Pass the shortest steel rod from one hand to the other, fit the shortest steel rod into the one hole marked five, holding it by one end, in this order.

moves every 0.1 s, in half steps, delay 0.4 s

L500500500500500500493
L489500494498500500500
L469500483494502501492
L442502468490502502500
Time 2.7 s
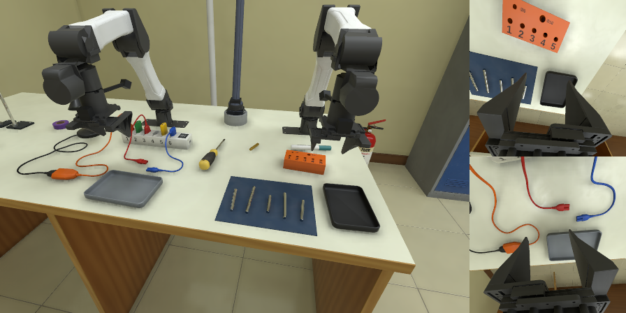C531 R414579410501600503599500487075 L561580391500600503599500487075

L417506454486504502492
L401510444482504503500
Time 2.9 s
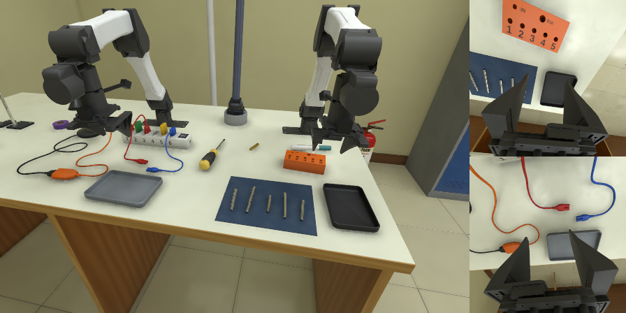C531 R414579410501600503599500487075 L560580391500600503599500487068

L397512443480506503493
L397518443476506504500
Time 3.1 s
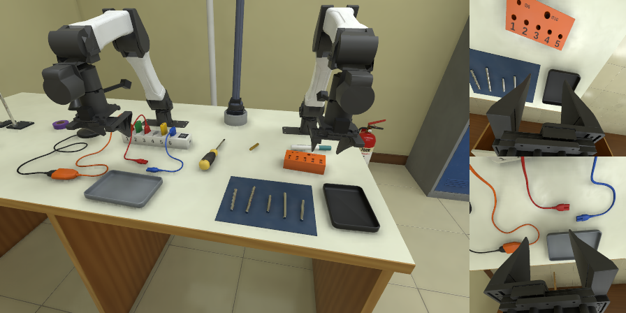C531 R414579410501600503599500487075 L555580388499600499599501486060

L397526445472508503492
L413534454470506503500
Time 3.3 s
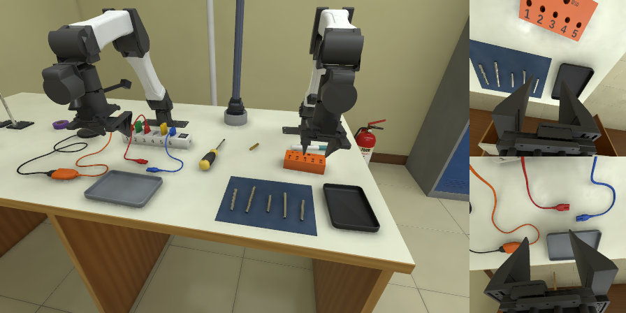C531 R414579410501600503599500487075 L549581384499600495599501485052

L431538463470506505493
L457540477480506503500
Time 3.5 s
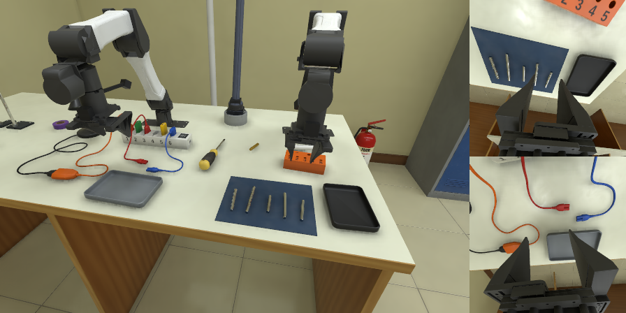C531 R414579410501600503599500487075 L536582377497599486598501482045

L476538488
L489524494
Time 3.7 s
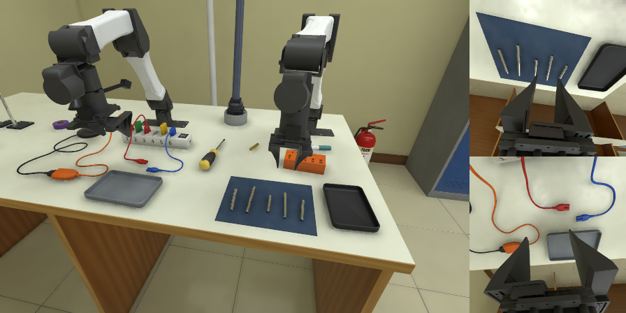C531 R414579410501600503599500487075 L527585372495597475598500480037

L495514497
hold
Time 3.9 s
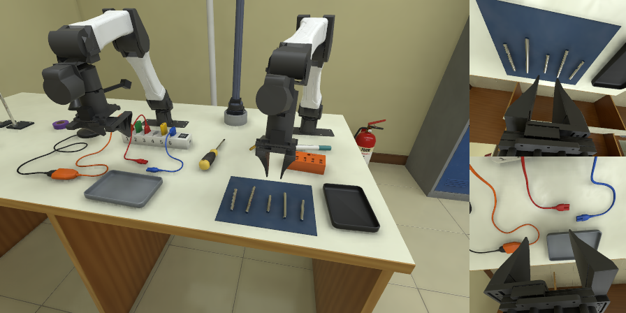C531 R414579410501600503599500487075 L522589370493595469597500478030

hold
L500510502
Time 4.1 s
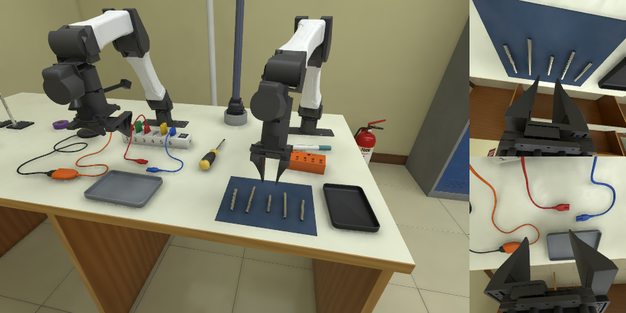C531 R414579410501600503599500487075 L521591369492594467597500477030

L505518503502496498500
L509530505502494498500
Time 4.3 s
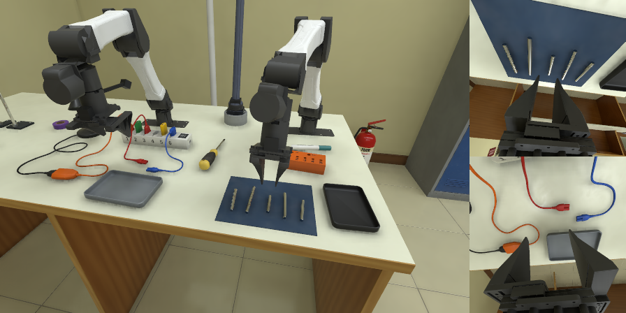C531 R414579410501600503599500487075 L521592369492594467597500477030

L507540505501492496500
L505544503501494496500
L506542499502494498500
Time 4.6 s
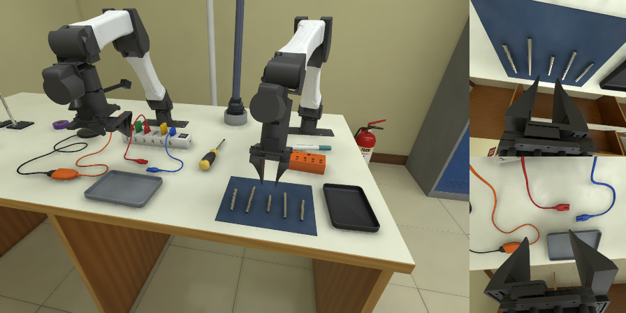C531 R414579410501600503599500487075 L521592369492594467597500478030

L506538499
L502532500
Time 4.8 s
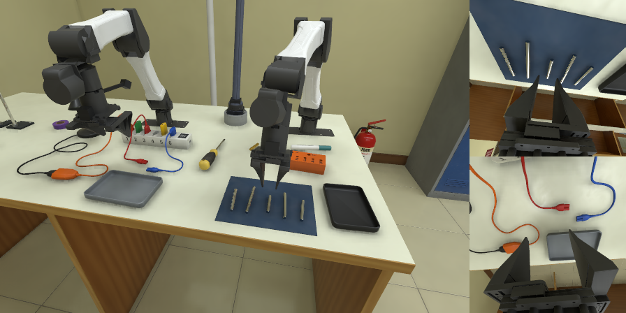C531 R414579410501600503599500487075 L522595369494594467598499480030

L502524500
L502516500
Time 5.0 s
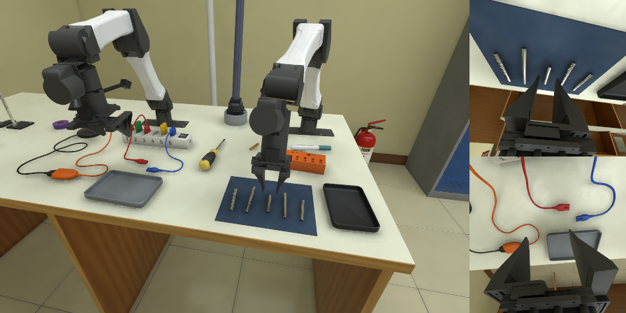C531 R414579410501600503599500487075 L523600369496594467598498482030

L504510501
hold
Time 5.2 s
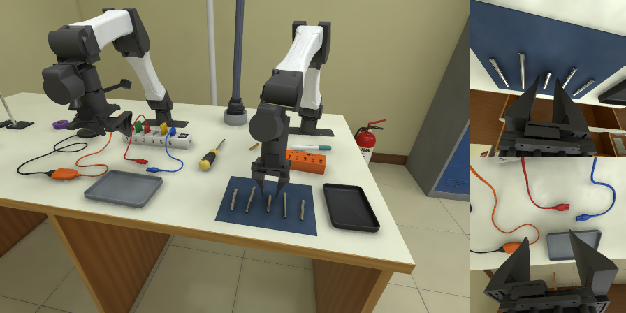C531 R414579410501600503599500487075 L522602369496594468598498482030

hold
L504508501500500500470
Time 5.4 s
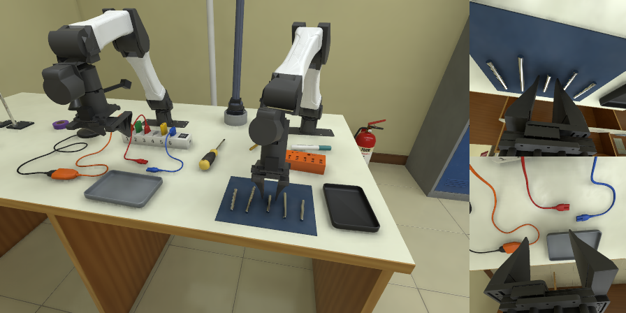C531 R414579410501600503599500487075 L522604369496594467598498482030

hold
L505508503502498498500
hold
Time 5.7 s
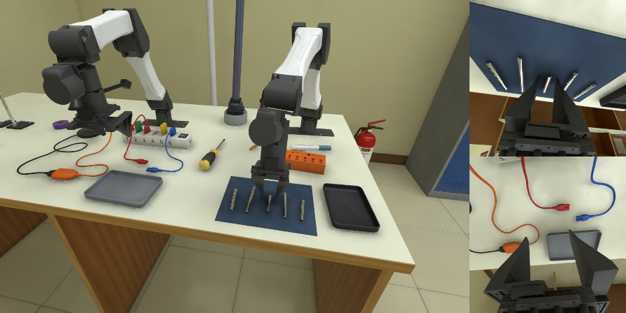C531 R414579410501600503599500487075 L522604369496594467598498482030

hold
hold
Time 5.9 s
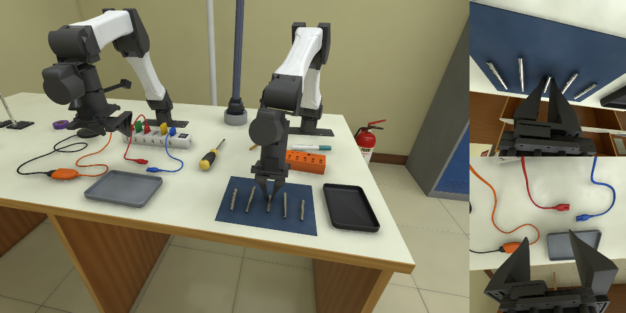C531 R414579410501600503599500487075 L522604369495594467598499482007

R502490500495498497496 L505488503502500498500
R506478499488496490493 L503470506500502500500
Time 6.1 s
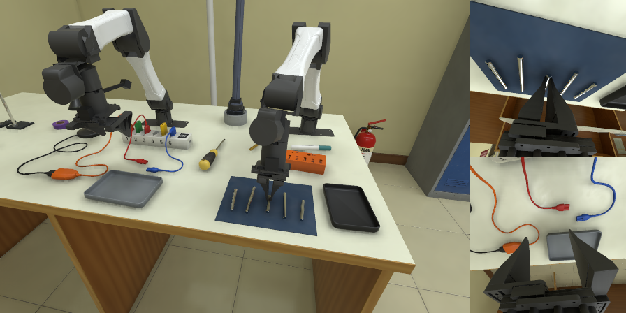C531 R414579410501600503599500487075 L522604369495594467598499483007

R518462497481494483500 L501452504492510503500
R528450497476492478496 L497440505483518509500
R544444494475488474500 L497434505478520512500
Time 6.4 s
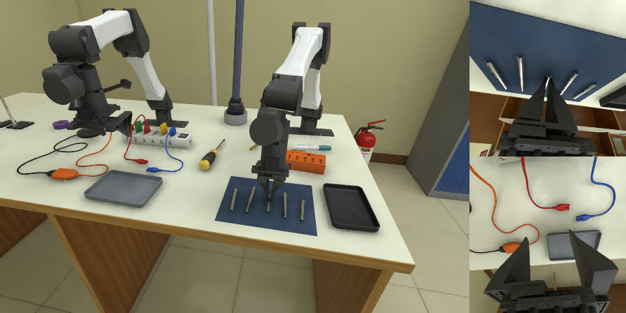C531 R414578410501600502599499487075 L522604369495594467598499483007

R560442494476488470497 L490436510476524514500
R572444494478488469500 L492442512476522514500
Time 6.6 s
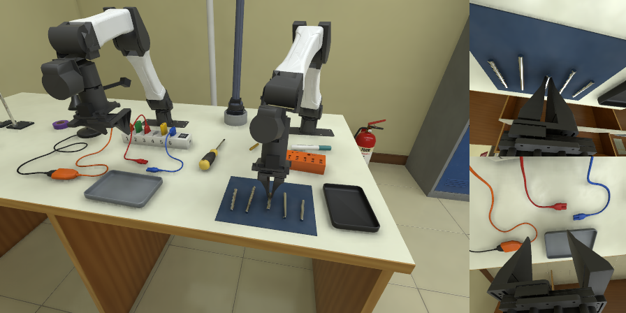C531 R415575410507600496599493489068 L522600370494594467598499480007

R586446491479486471496 L493448517478524512500
R598448489477486472500 L492450524478524512500
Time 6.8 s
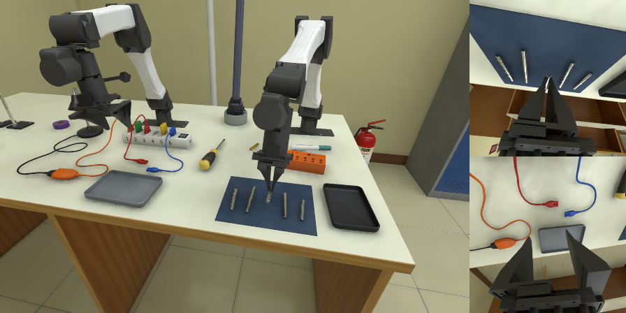C531 R418571409513599490599486493064 L522596371490592462597501475007

R602452488474488470496 L488450526478524512500
R608456489474488470500 L485450531478524514500
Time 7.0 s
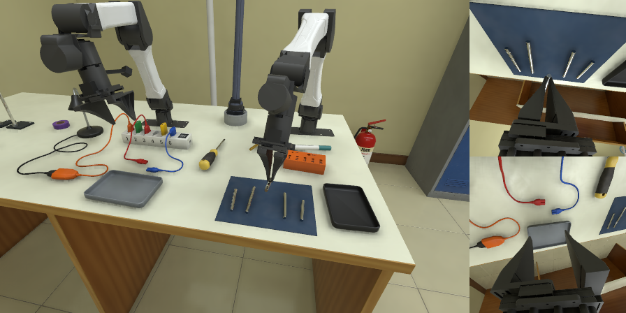C531 R424566409524596484597475498061 L521590371482588456594503467007

R612462491477488472497 L485452533478524514500
R614468488477488472500 L486454537478524512500
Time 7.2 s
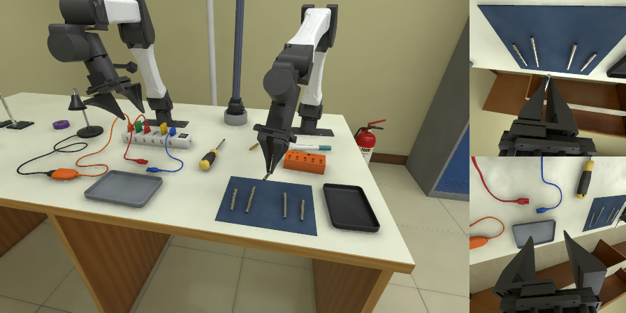C531 R436560408536590478593464506057 L521584374473583451591504458007

R612472489477488472496 L484458539478524512500
R614476488477488472500 L483460544476524514500
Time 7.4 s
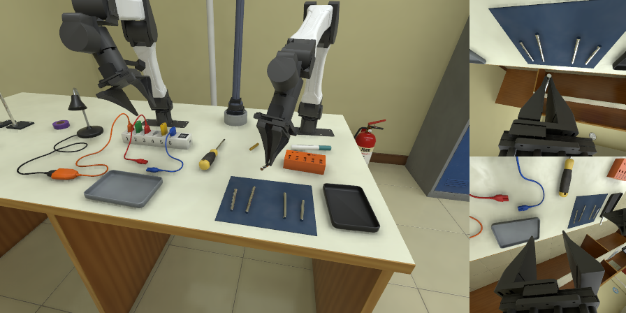C531 R446556406546584471589456513053 L519580377466578447587505451007

R612476489474488470497 L482462548476524514500
R608480489474488470500 L482462550478524512500
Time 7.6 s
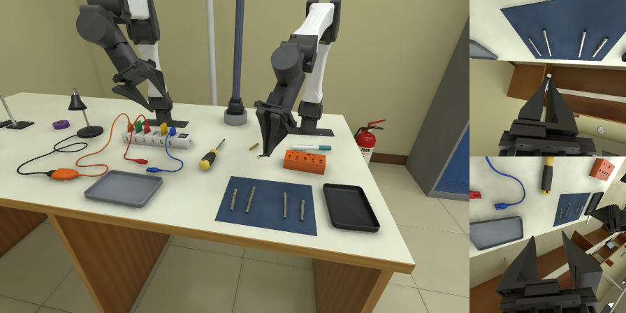C531 R454553405553579468585450519050 L519576379460574446584505445007

R602482488476488470496 L481464552478524512500
R593488488477488472500 L481468556478522514500
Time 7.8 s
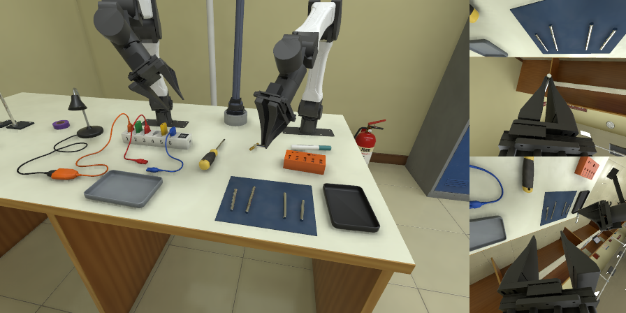C531 R465551404561571464579444526046 L517573383453568444579504439007

R583490490477488472497 L482472560478522514500
R566494493479488475500 L483476556480522512500
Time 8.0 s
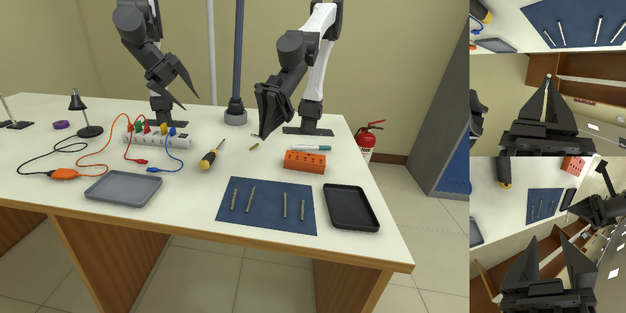C531 R476549402569561461572439534043 L516569388446561443574502432007

R550496493482490477496 L484480549481518509500
R533502494487492484500 L488484537487514506500
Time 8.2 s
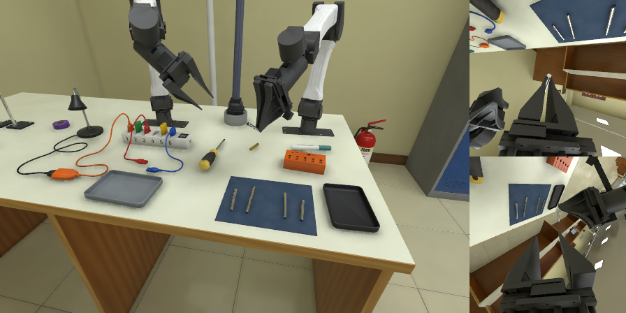C531 R486548401576550460564436541039 L514566393439555443568500427007

R524506496492494489500 L491488528491510506500
R514508500497496494500 L495492515
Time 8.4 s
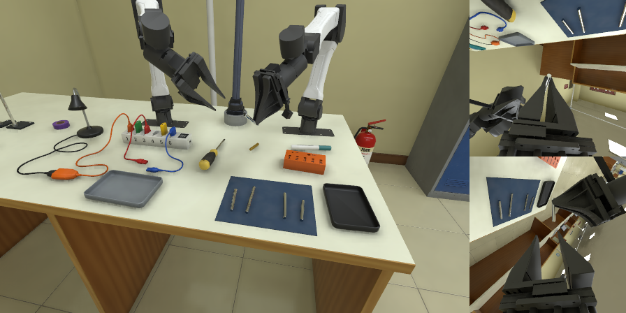C531 R493547399582540459557434549036 L512564399432548444563498422007

hold
R502506502
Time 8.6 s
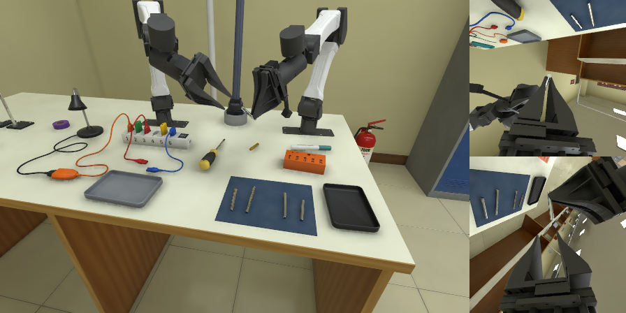C531 R498546398586530459549433556032 L511562404427543446557495418007

hold
hold
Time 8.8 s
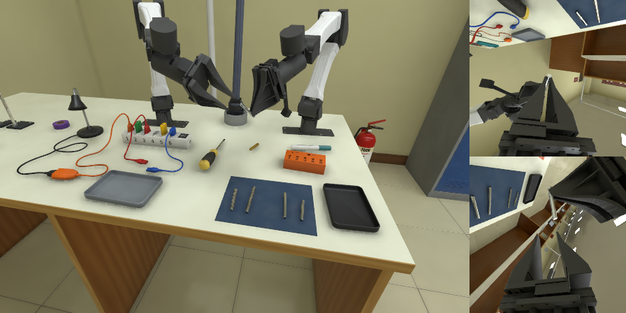C531 R500546398587527460547433557032 L510562406426541447556494417007

R508500509500500498500
R515498518499502496500
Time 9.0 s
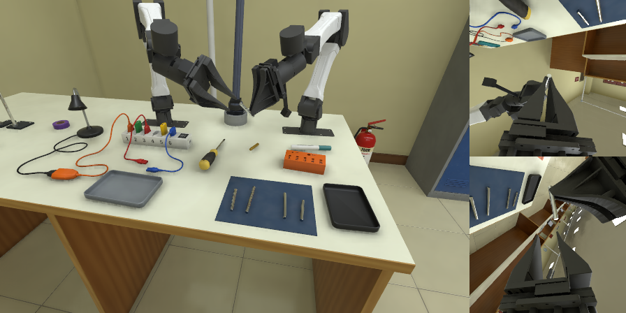C531 R500547398587527460547433557032 L510562406426541447556494417007

R523502526497506494500
R525504528495508495500
R524506524495506495500
R523508518
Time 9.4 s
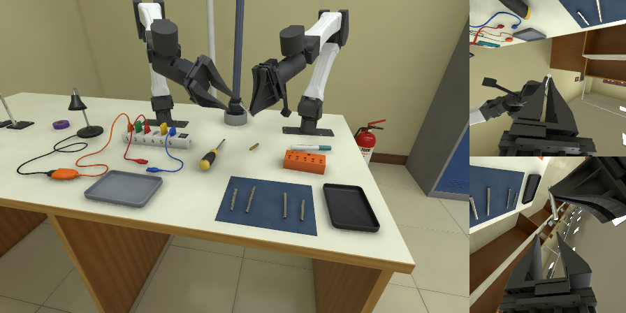C531 R500546399588526459547433558032 L510562406426541447556494417007

R518510513
R512508510
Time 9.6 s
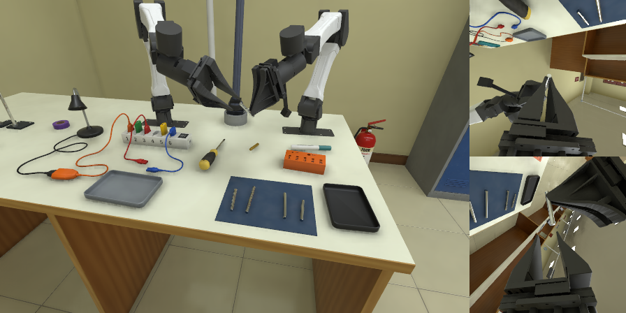C531 R503547401587525457547433557032 L510562406426541447556494417007

R505502505498500500500
hold
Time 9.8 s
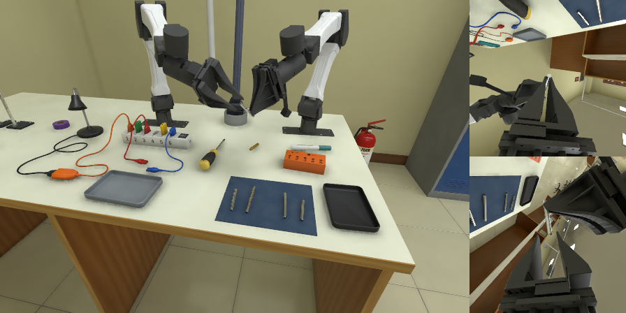C531 R505548403587523456547433557032 L510562406426541447556494417007

hold
R500498502498500498468
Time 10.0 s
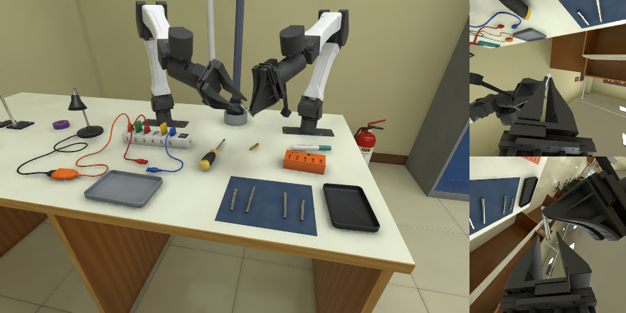C531 R507550404587523455547433557032 L510562406426541447556494417007

hold
hold
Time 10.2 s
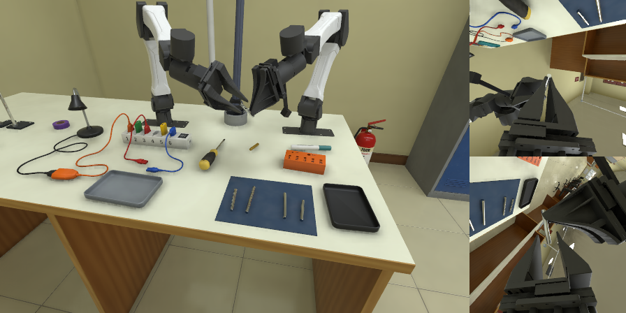C531 R507550405586523455547433557032 L510562406426541447556494417007

hold
R500498502
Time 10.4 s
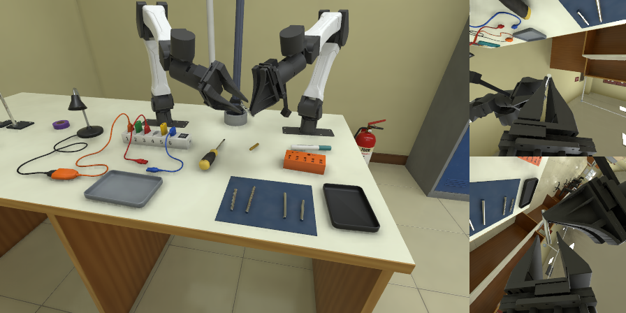C531 R507550405586523455547433557031 L510562406426541447556494417007

hold
hold
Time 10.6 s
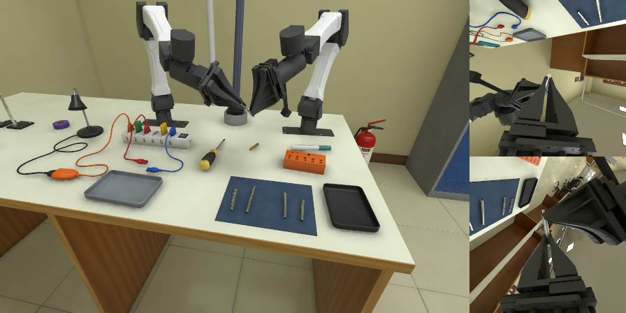C531 R507550405587522455547433558007 L510562406426541447556494417007

L498494500496502501523
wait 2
L498496502498500502500
L507492507
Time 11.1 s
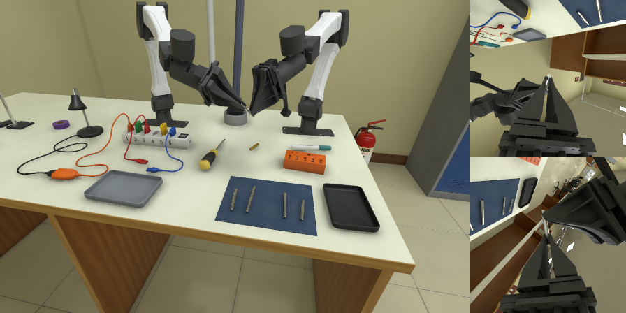C531 R507550405587522455547433558007 L510562406426541447556494417009

L527488514
R512500500498500502500 L554484517503498495500
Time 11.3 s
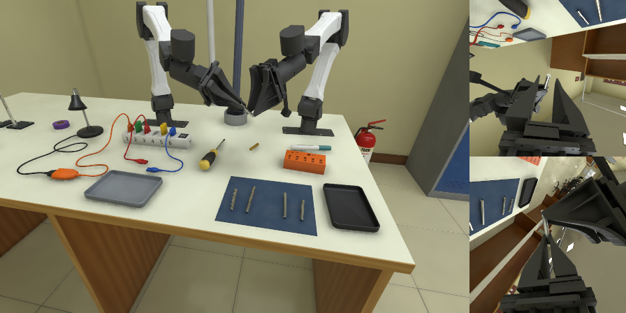C531 R507550405587522455547433558007 L510561406426541447555494417030

R532502498497500505500 L588486515512492486500
R558508494492498510500 L608490512517488481500
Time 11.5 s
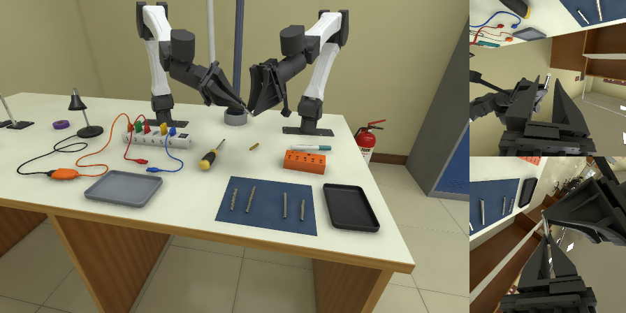C531 R507550405587522455547433558007 L511561406426540447556494417030

R583516488486496515500 L615492506517486481500
R601522485485494519500 L616494500513488483500
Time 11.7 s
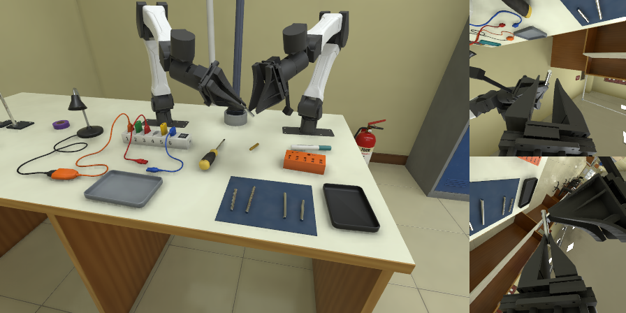C531 R507550405587522455547433558007 L513560407425540447556494417030

R607524485483492521500 L617496494512490486500
R610526489482492523500 L618498490512490488500
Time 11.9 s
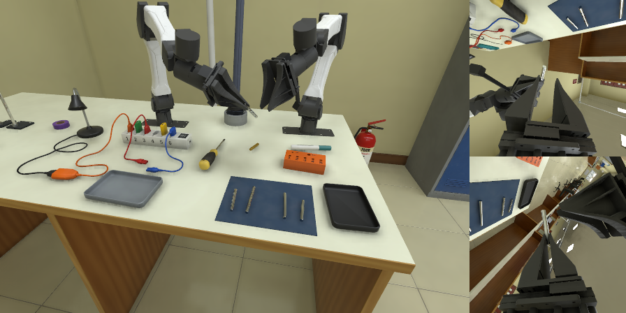C531 R513551405586524455549436559007 L526559409432549446559494420030

R610526491482492525500 L617500486512492488500
R608528493480490528500 L617500484512492488500
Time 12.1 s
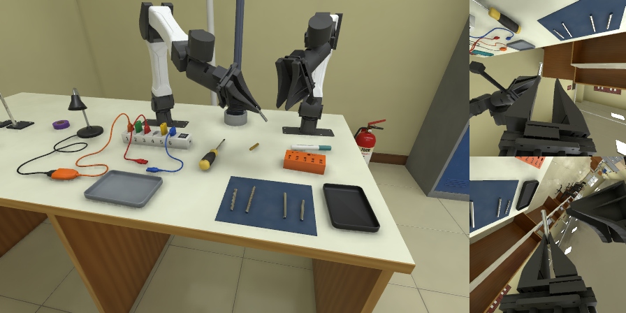C531 R522553403585527455551442563007 L537558409438556446563494422030

R601530497478490528500 L615502484510494490500
R591534500479490530500 L615504482508494490500
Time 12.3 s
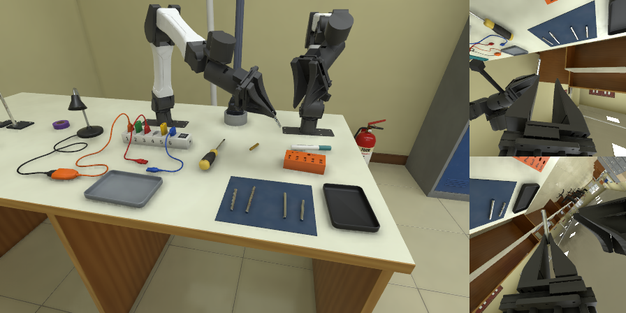C531 R533556401584531456554450568007 L549558408442561446565494424030

R580534504479490532500 L616508478508494490500
R566534507477490530500 L608508477508494490500
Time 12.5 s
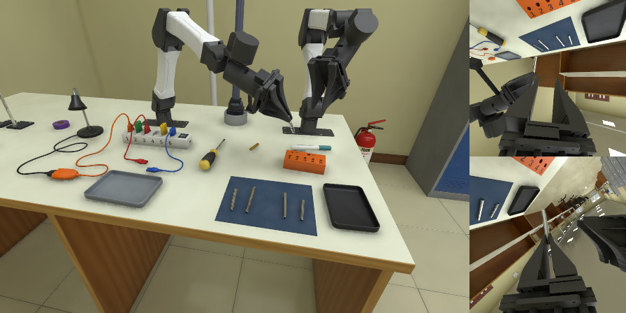C531 R541557401583535456556457571007 L558559406446565447567494426030

R552532509477490530500 L592508482507494493500
R538528510480492528500 L575506485505496495500
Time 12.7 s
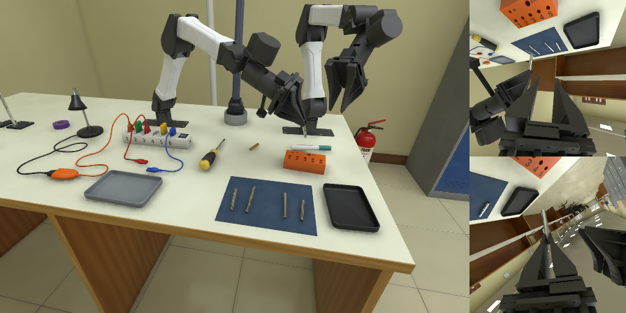C531 R553561400580541456557471577007 L572559404451569448569494428030

R524520510483494521500 L557504488503496495500
R514518512490494514500 L537502492504498497500
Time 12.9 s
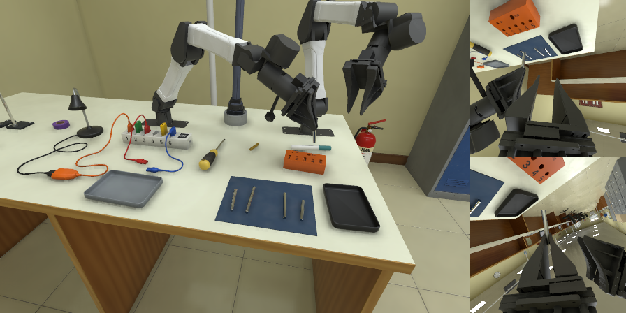C531 R558563401578545456557480580007 L580560402453572448570494429030

R510518512495496507500
R510518510 L508500499
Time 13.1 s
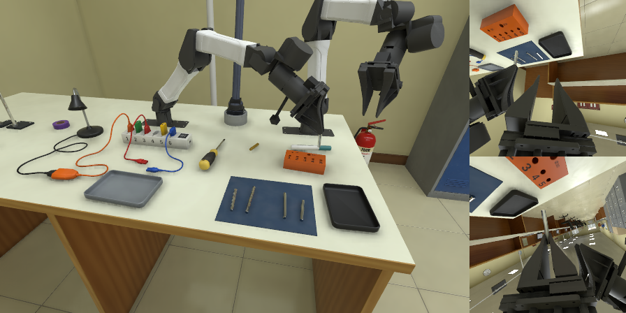C531 R563567402574550454556495583007 L590560400456574449571494430030

R507516507
R505512507
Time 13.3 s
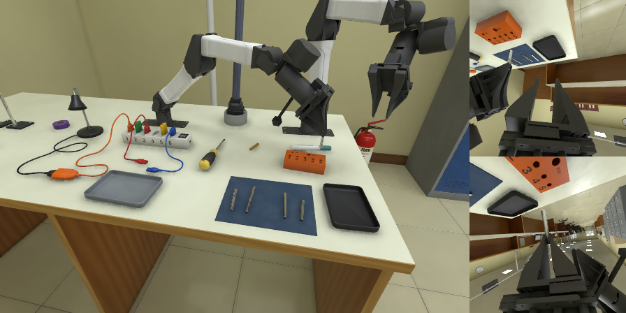C531 R564569403572552454554501584007 L594561399457575450572494431030

R507504507
R505500505
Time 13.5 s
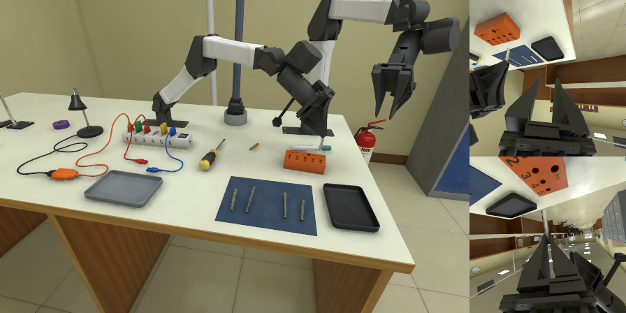C531 R565570404572552454553501585007 L595561399457575450572494430030

hold
hold
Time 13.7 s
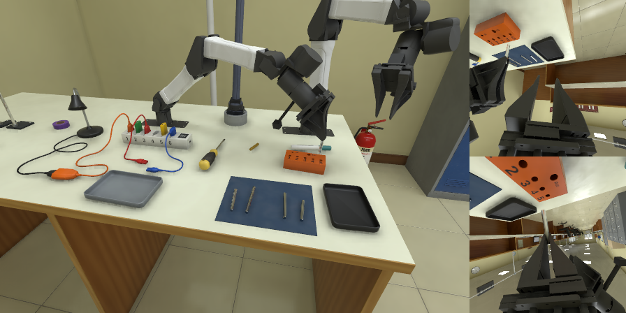C531 R566572405571553454553502585007 L595561399457575450572494430030

hold
R504494499499502496500
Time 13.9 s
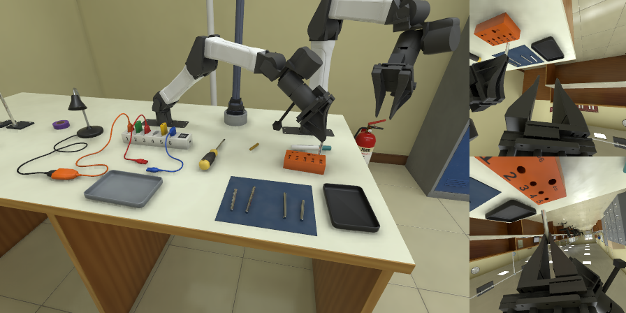C531 R566574405571553454553502585007 L595561399457575450572494430030

R506498499501502494500
R506498499501500494500
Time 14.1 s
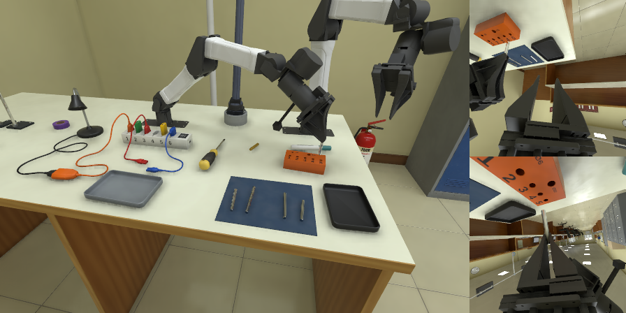C531 R566574405571553454553502585007 L595561399457575450572494430030

R509498503501498494500
R509498503501500494500
R506500501501500496500
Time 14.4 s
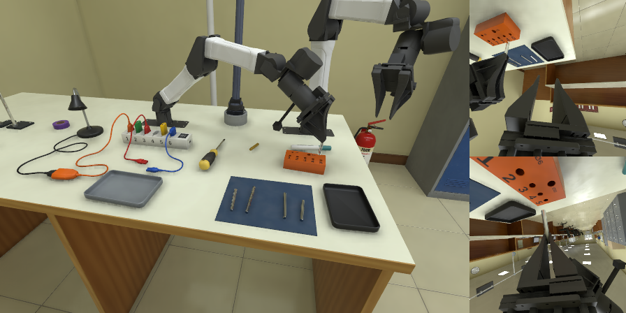C531 R566574405571553454554501584007 L595561399457575450572494430030

R501500496501500496500
R506502499
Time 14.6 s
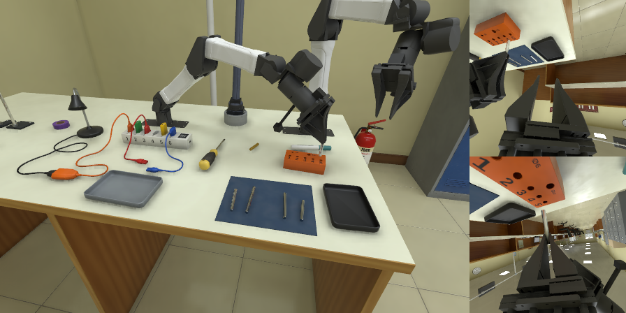C531 R566575405572553454554500584007 L595561399457575450572494430030

R504506499502500498500
R502506498
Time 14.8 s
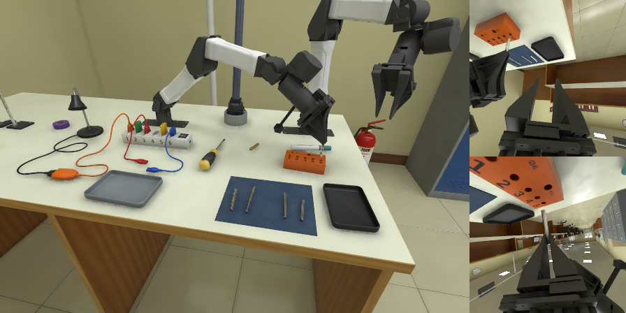C531 R567576406572552455553499584007 L595561399457575450572494430030

hold
hold
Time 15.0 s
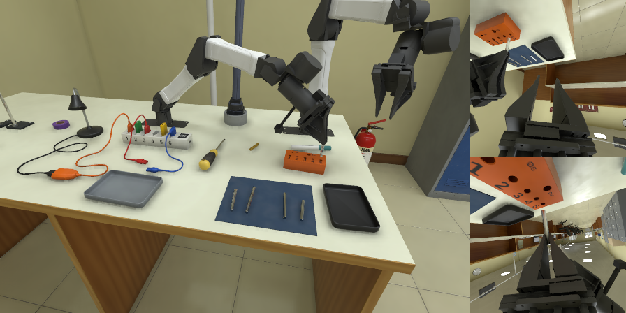C531 R567576405573551455553498584007 L595561399457575450572494430030

hold
R500508498
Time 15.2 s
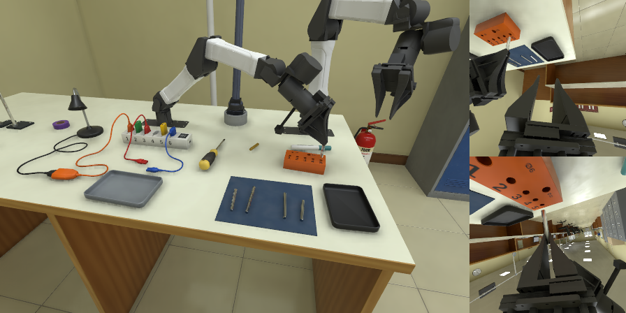C531 R567577405573552455553497584007 L595561399457575450572494430030

R500512498
R498514498
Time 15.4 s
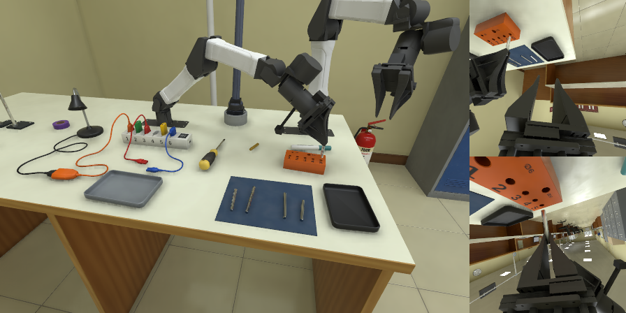C531 R567577405573551455554497584007 L595561399457575450572494430030

R500510498
R500508498
R498510498
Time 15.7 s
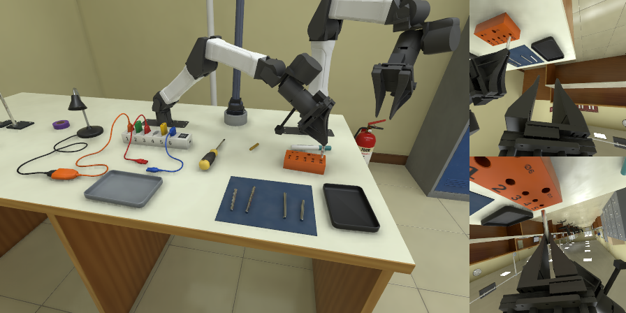C531 R567578405573551455554497584007 L595561399457575450572494430030

R500510498
R499508496
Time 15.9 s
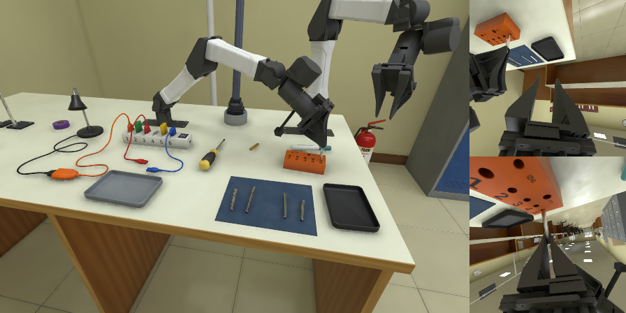C531 R567579405573552455554497584007 L595561399457575450572494430030

hold
hold
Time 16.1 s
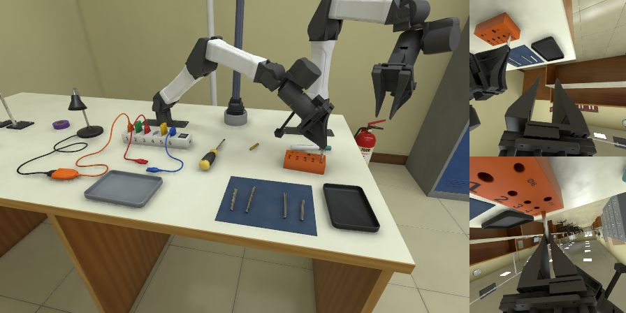C531 R567580405573551455554497584007 L595561399457575450572494430030

hold
R500506498
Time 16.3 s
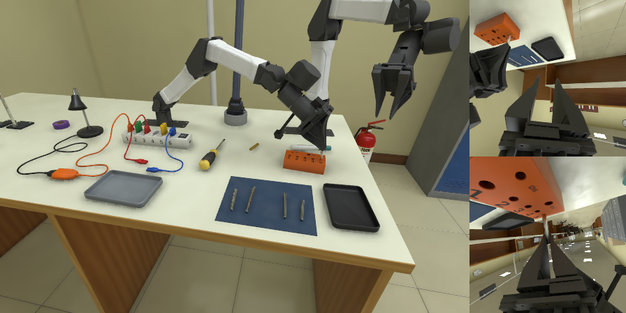C531 R567581405573552455554497584007 L595561399457575450572494430030

R500512498
R500516498
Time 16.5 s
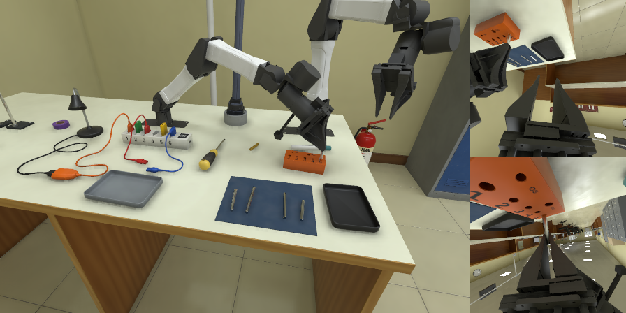C531 R567581405573552455554497584007 L595561399457575450572494430030

R500516498
R499518496
R502518498
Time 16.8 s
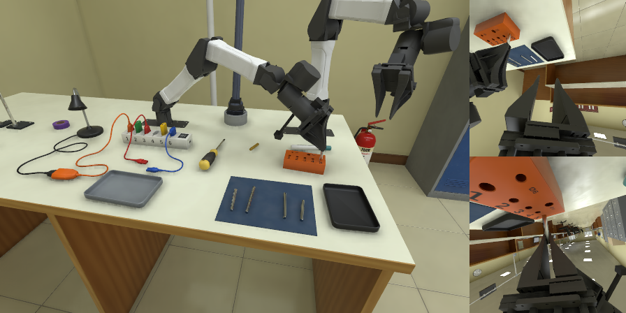C531 R567582405573552455554497584007 L595561399457575450572494430030

R502516498
R499514496
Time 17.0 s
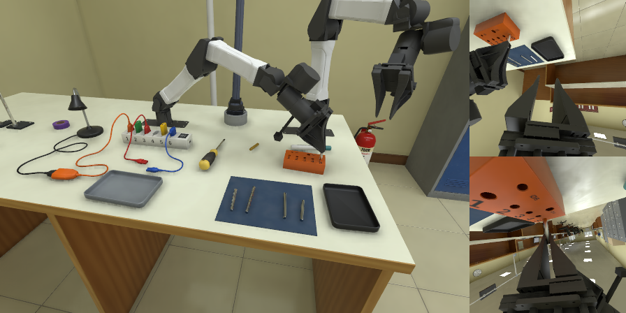C531 R567583405573552455554497584007 L595561399457575450572494430030

R500514498
R500514498
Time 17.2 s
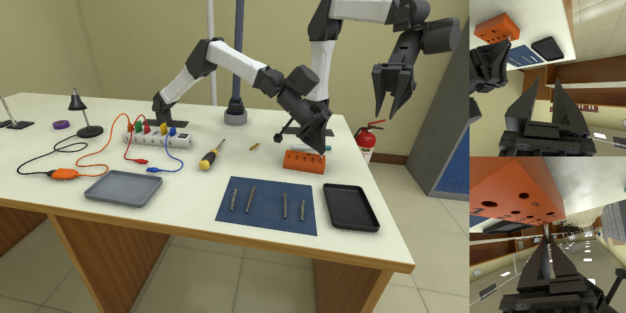C531 R567585405573551455554497584007 L595561399457575450572494430030

hold
hold
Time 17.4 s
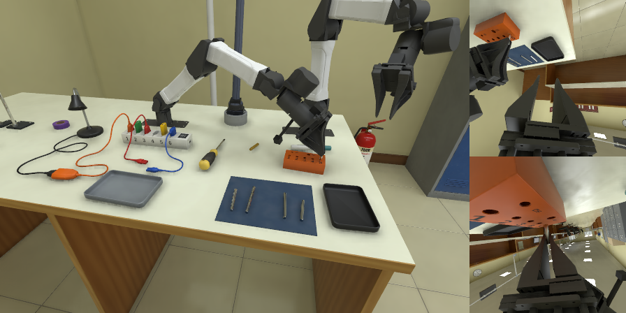C531 R567586405573551455554497584007 L595561399457575450572494430030

R498516498
R498518500
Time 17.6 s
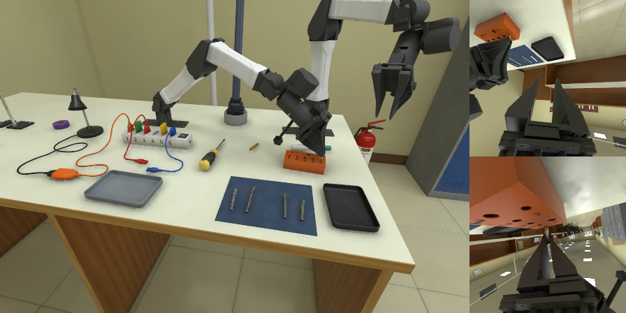C531 R568586405574551455554497584007 L595561399457575450572494430030

R498518500
R496520499
hold
R494522501
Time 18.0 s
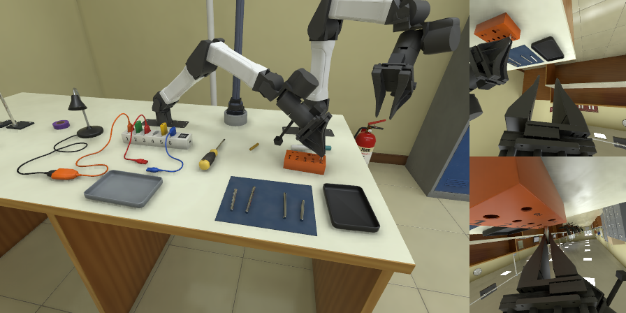C531 R568586405574550455553497584007 L595561399457575450572494430030

hold
hold
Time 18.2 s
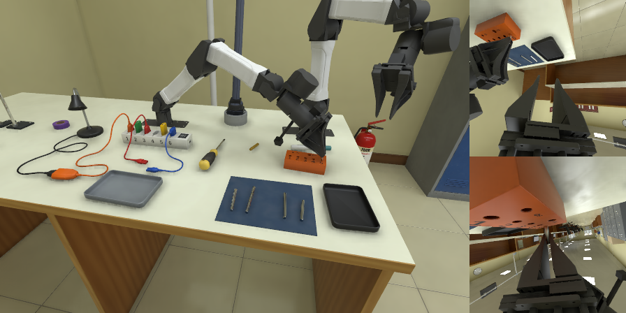C531 R568586405574550455553497584007 L595561399457575450572494430030

R494518501505500503527
R494510501
R492496503
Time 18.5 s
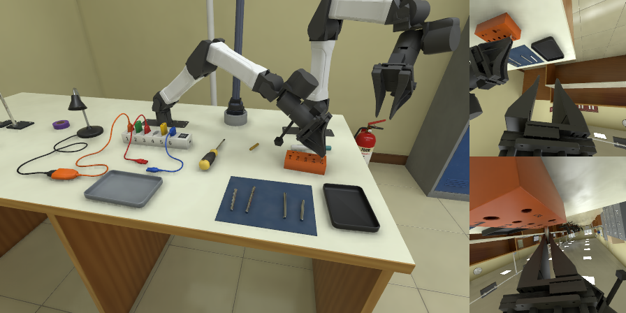C531 R568586405574549455554497584007 L595561399457575450572494430030

R492476503
R489448504500500500500
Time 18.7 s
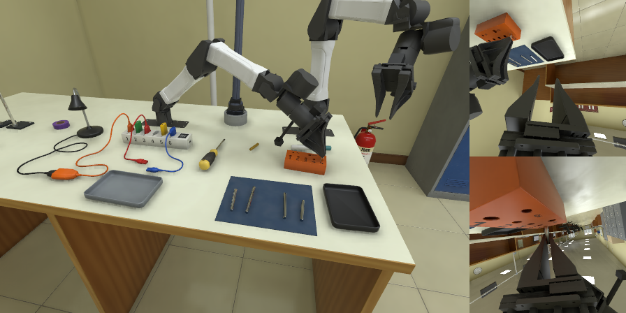C531 R568586405574549455553497584021 L595561399457575450572494430030

R483422509
R474410515
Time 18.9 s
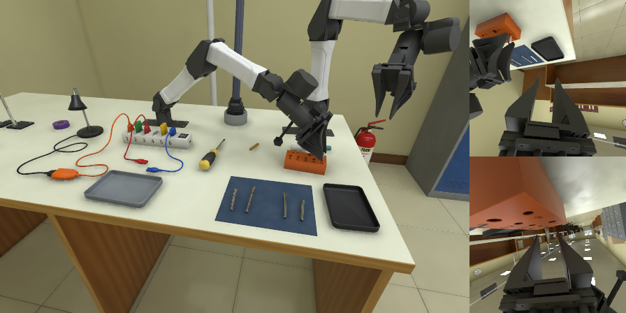C531 R567586405574551455553497584034 L595561399457575450572494430030

R469412518
R465432522
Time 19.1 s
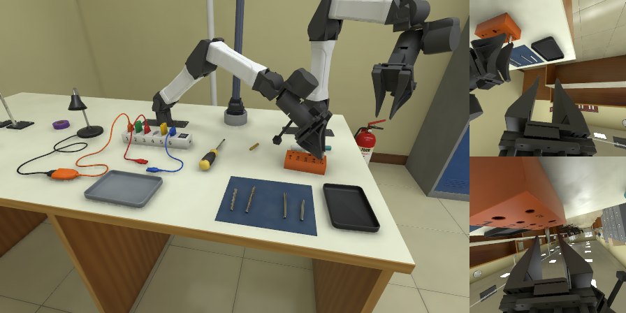C531 R567585405573552456554497584034 L595561399457575450572494430030

R464454516
R471472519
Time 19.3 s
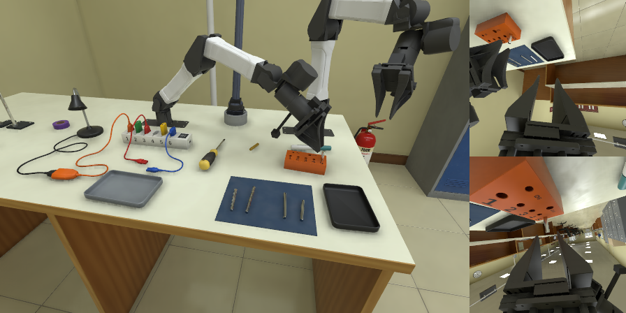C531 R564576407573552456554497584034 L595561399457575450572494430030

R476482514
R483490507
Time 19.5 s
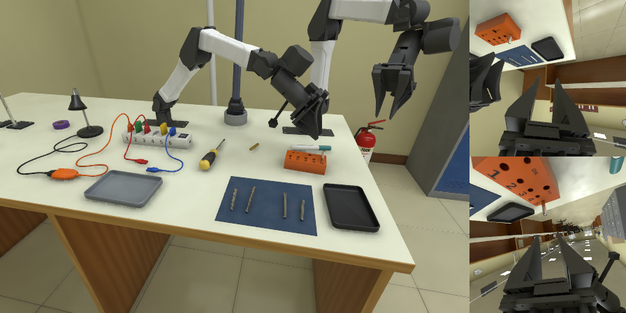C531 R562570409574550455553497584034 L595561399457575450572494430030

hold
hold
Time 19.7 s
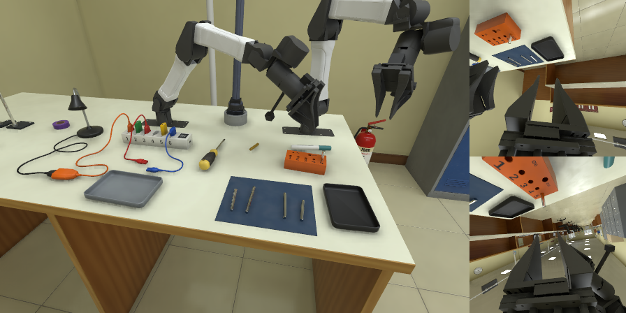C531 R558565411574550455553497585034 L595561399457575450572494430030

hold
hold
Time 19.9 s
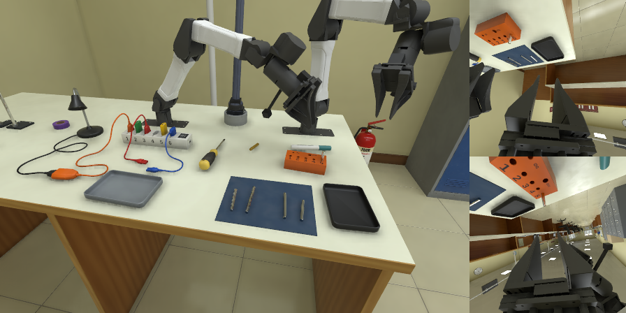C531 R557565412574551455553497584034 L595561399457575450572494430030

hold
hold
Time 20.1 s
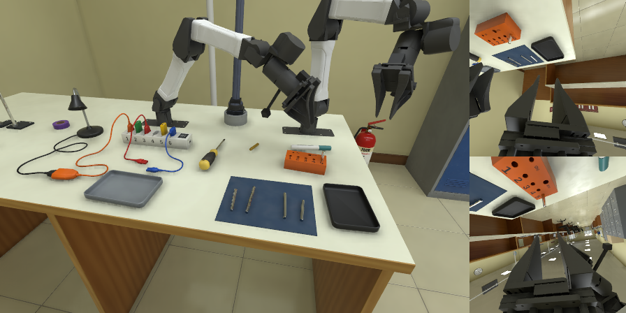C531 R557565412573551455554497584034 L595561399457575450572494430030

hold
hold
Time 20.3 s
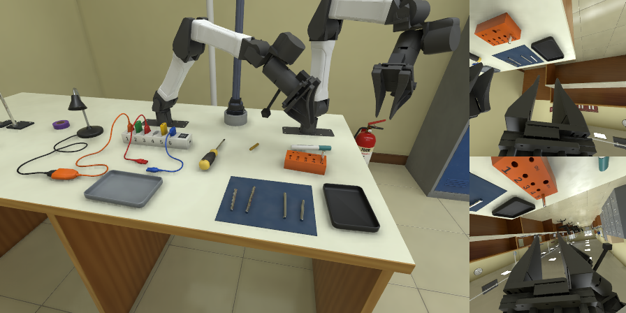C531 R556565412573551455554497584034 L595561399457575450572494430030

hold
hold
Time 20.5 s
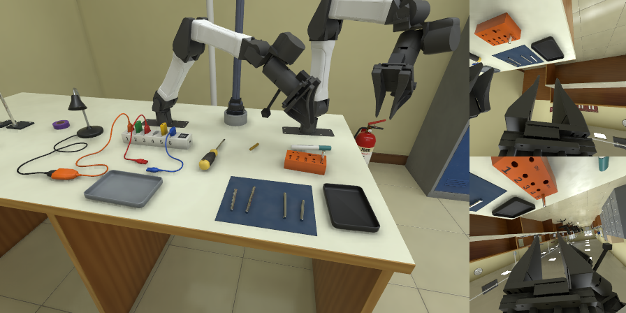C531 R557565412573551455554497584034 L595561399457575450572494430030

hold
hold
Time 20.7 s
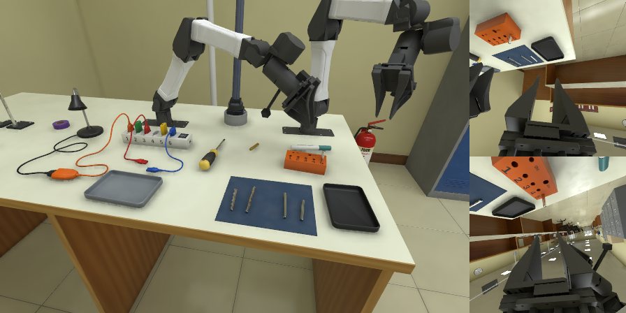C531 R557565412573551455554497584034 L595561399457575450572494430030

done
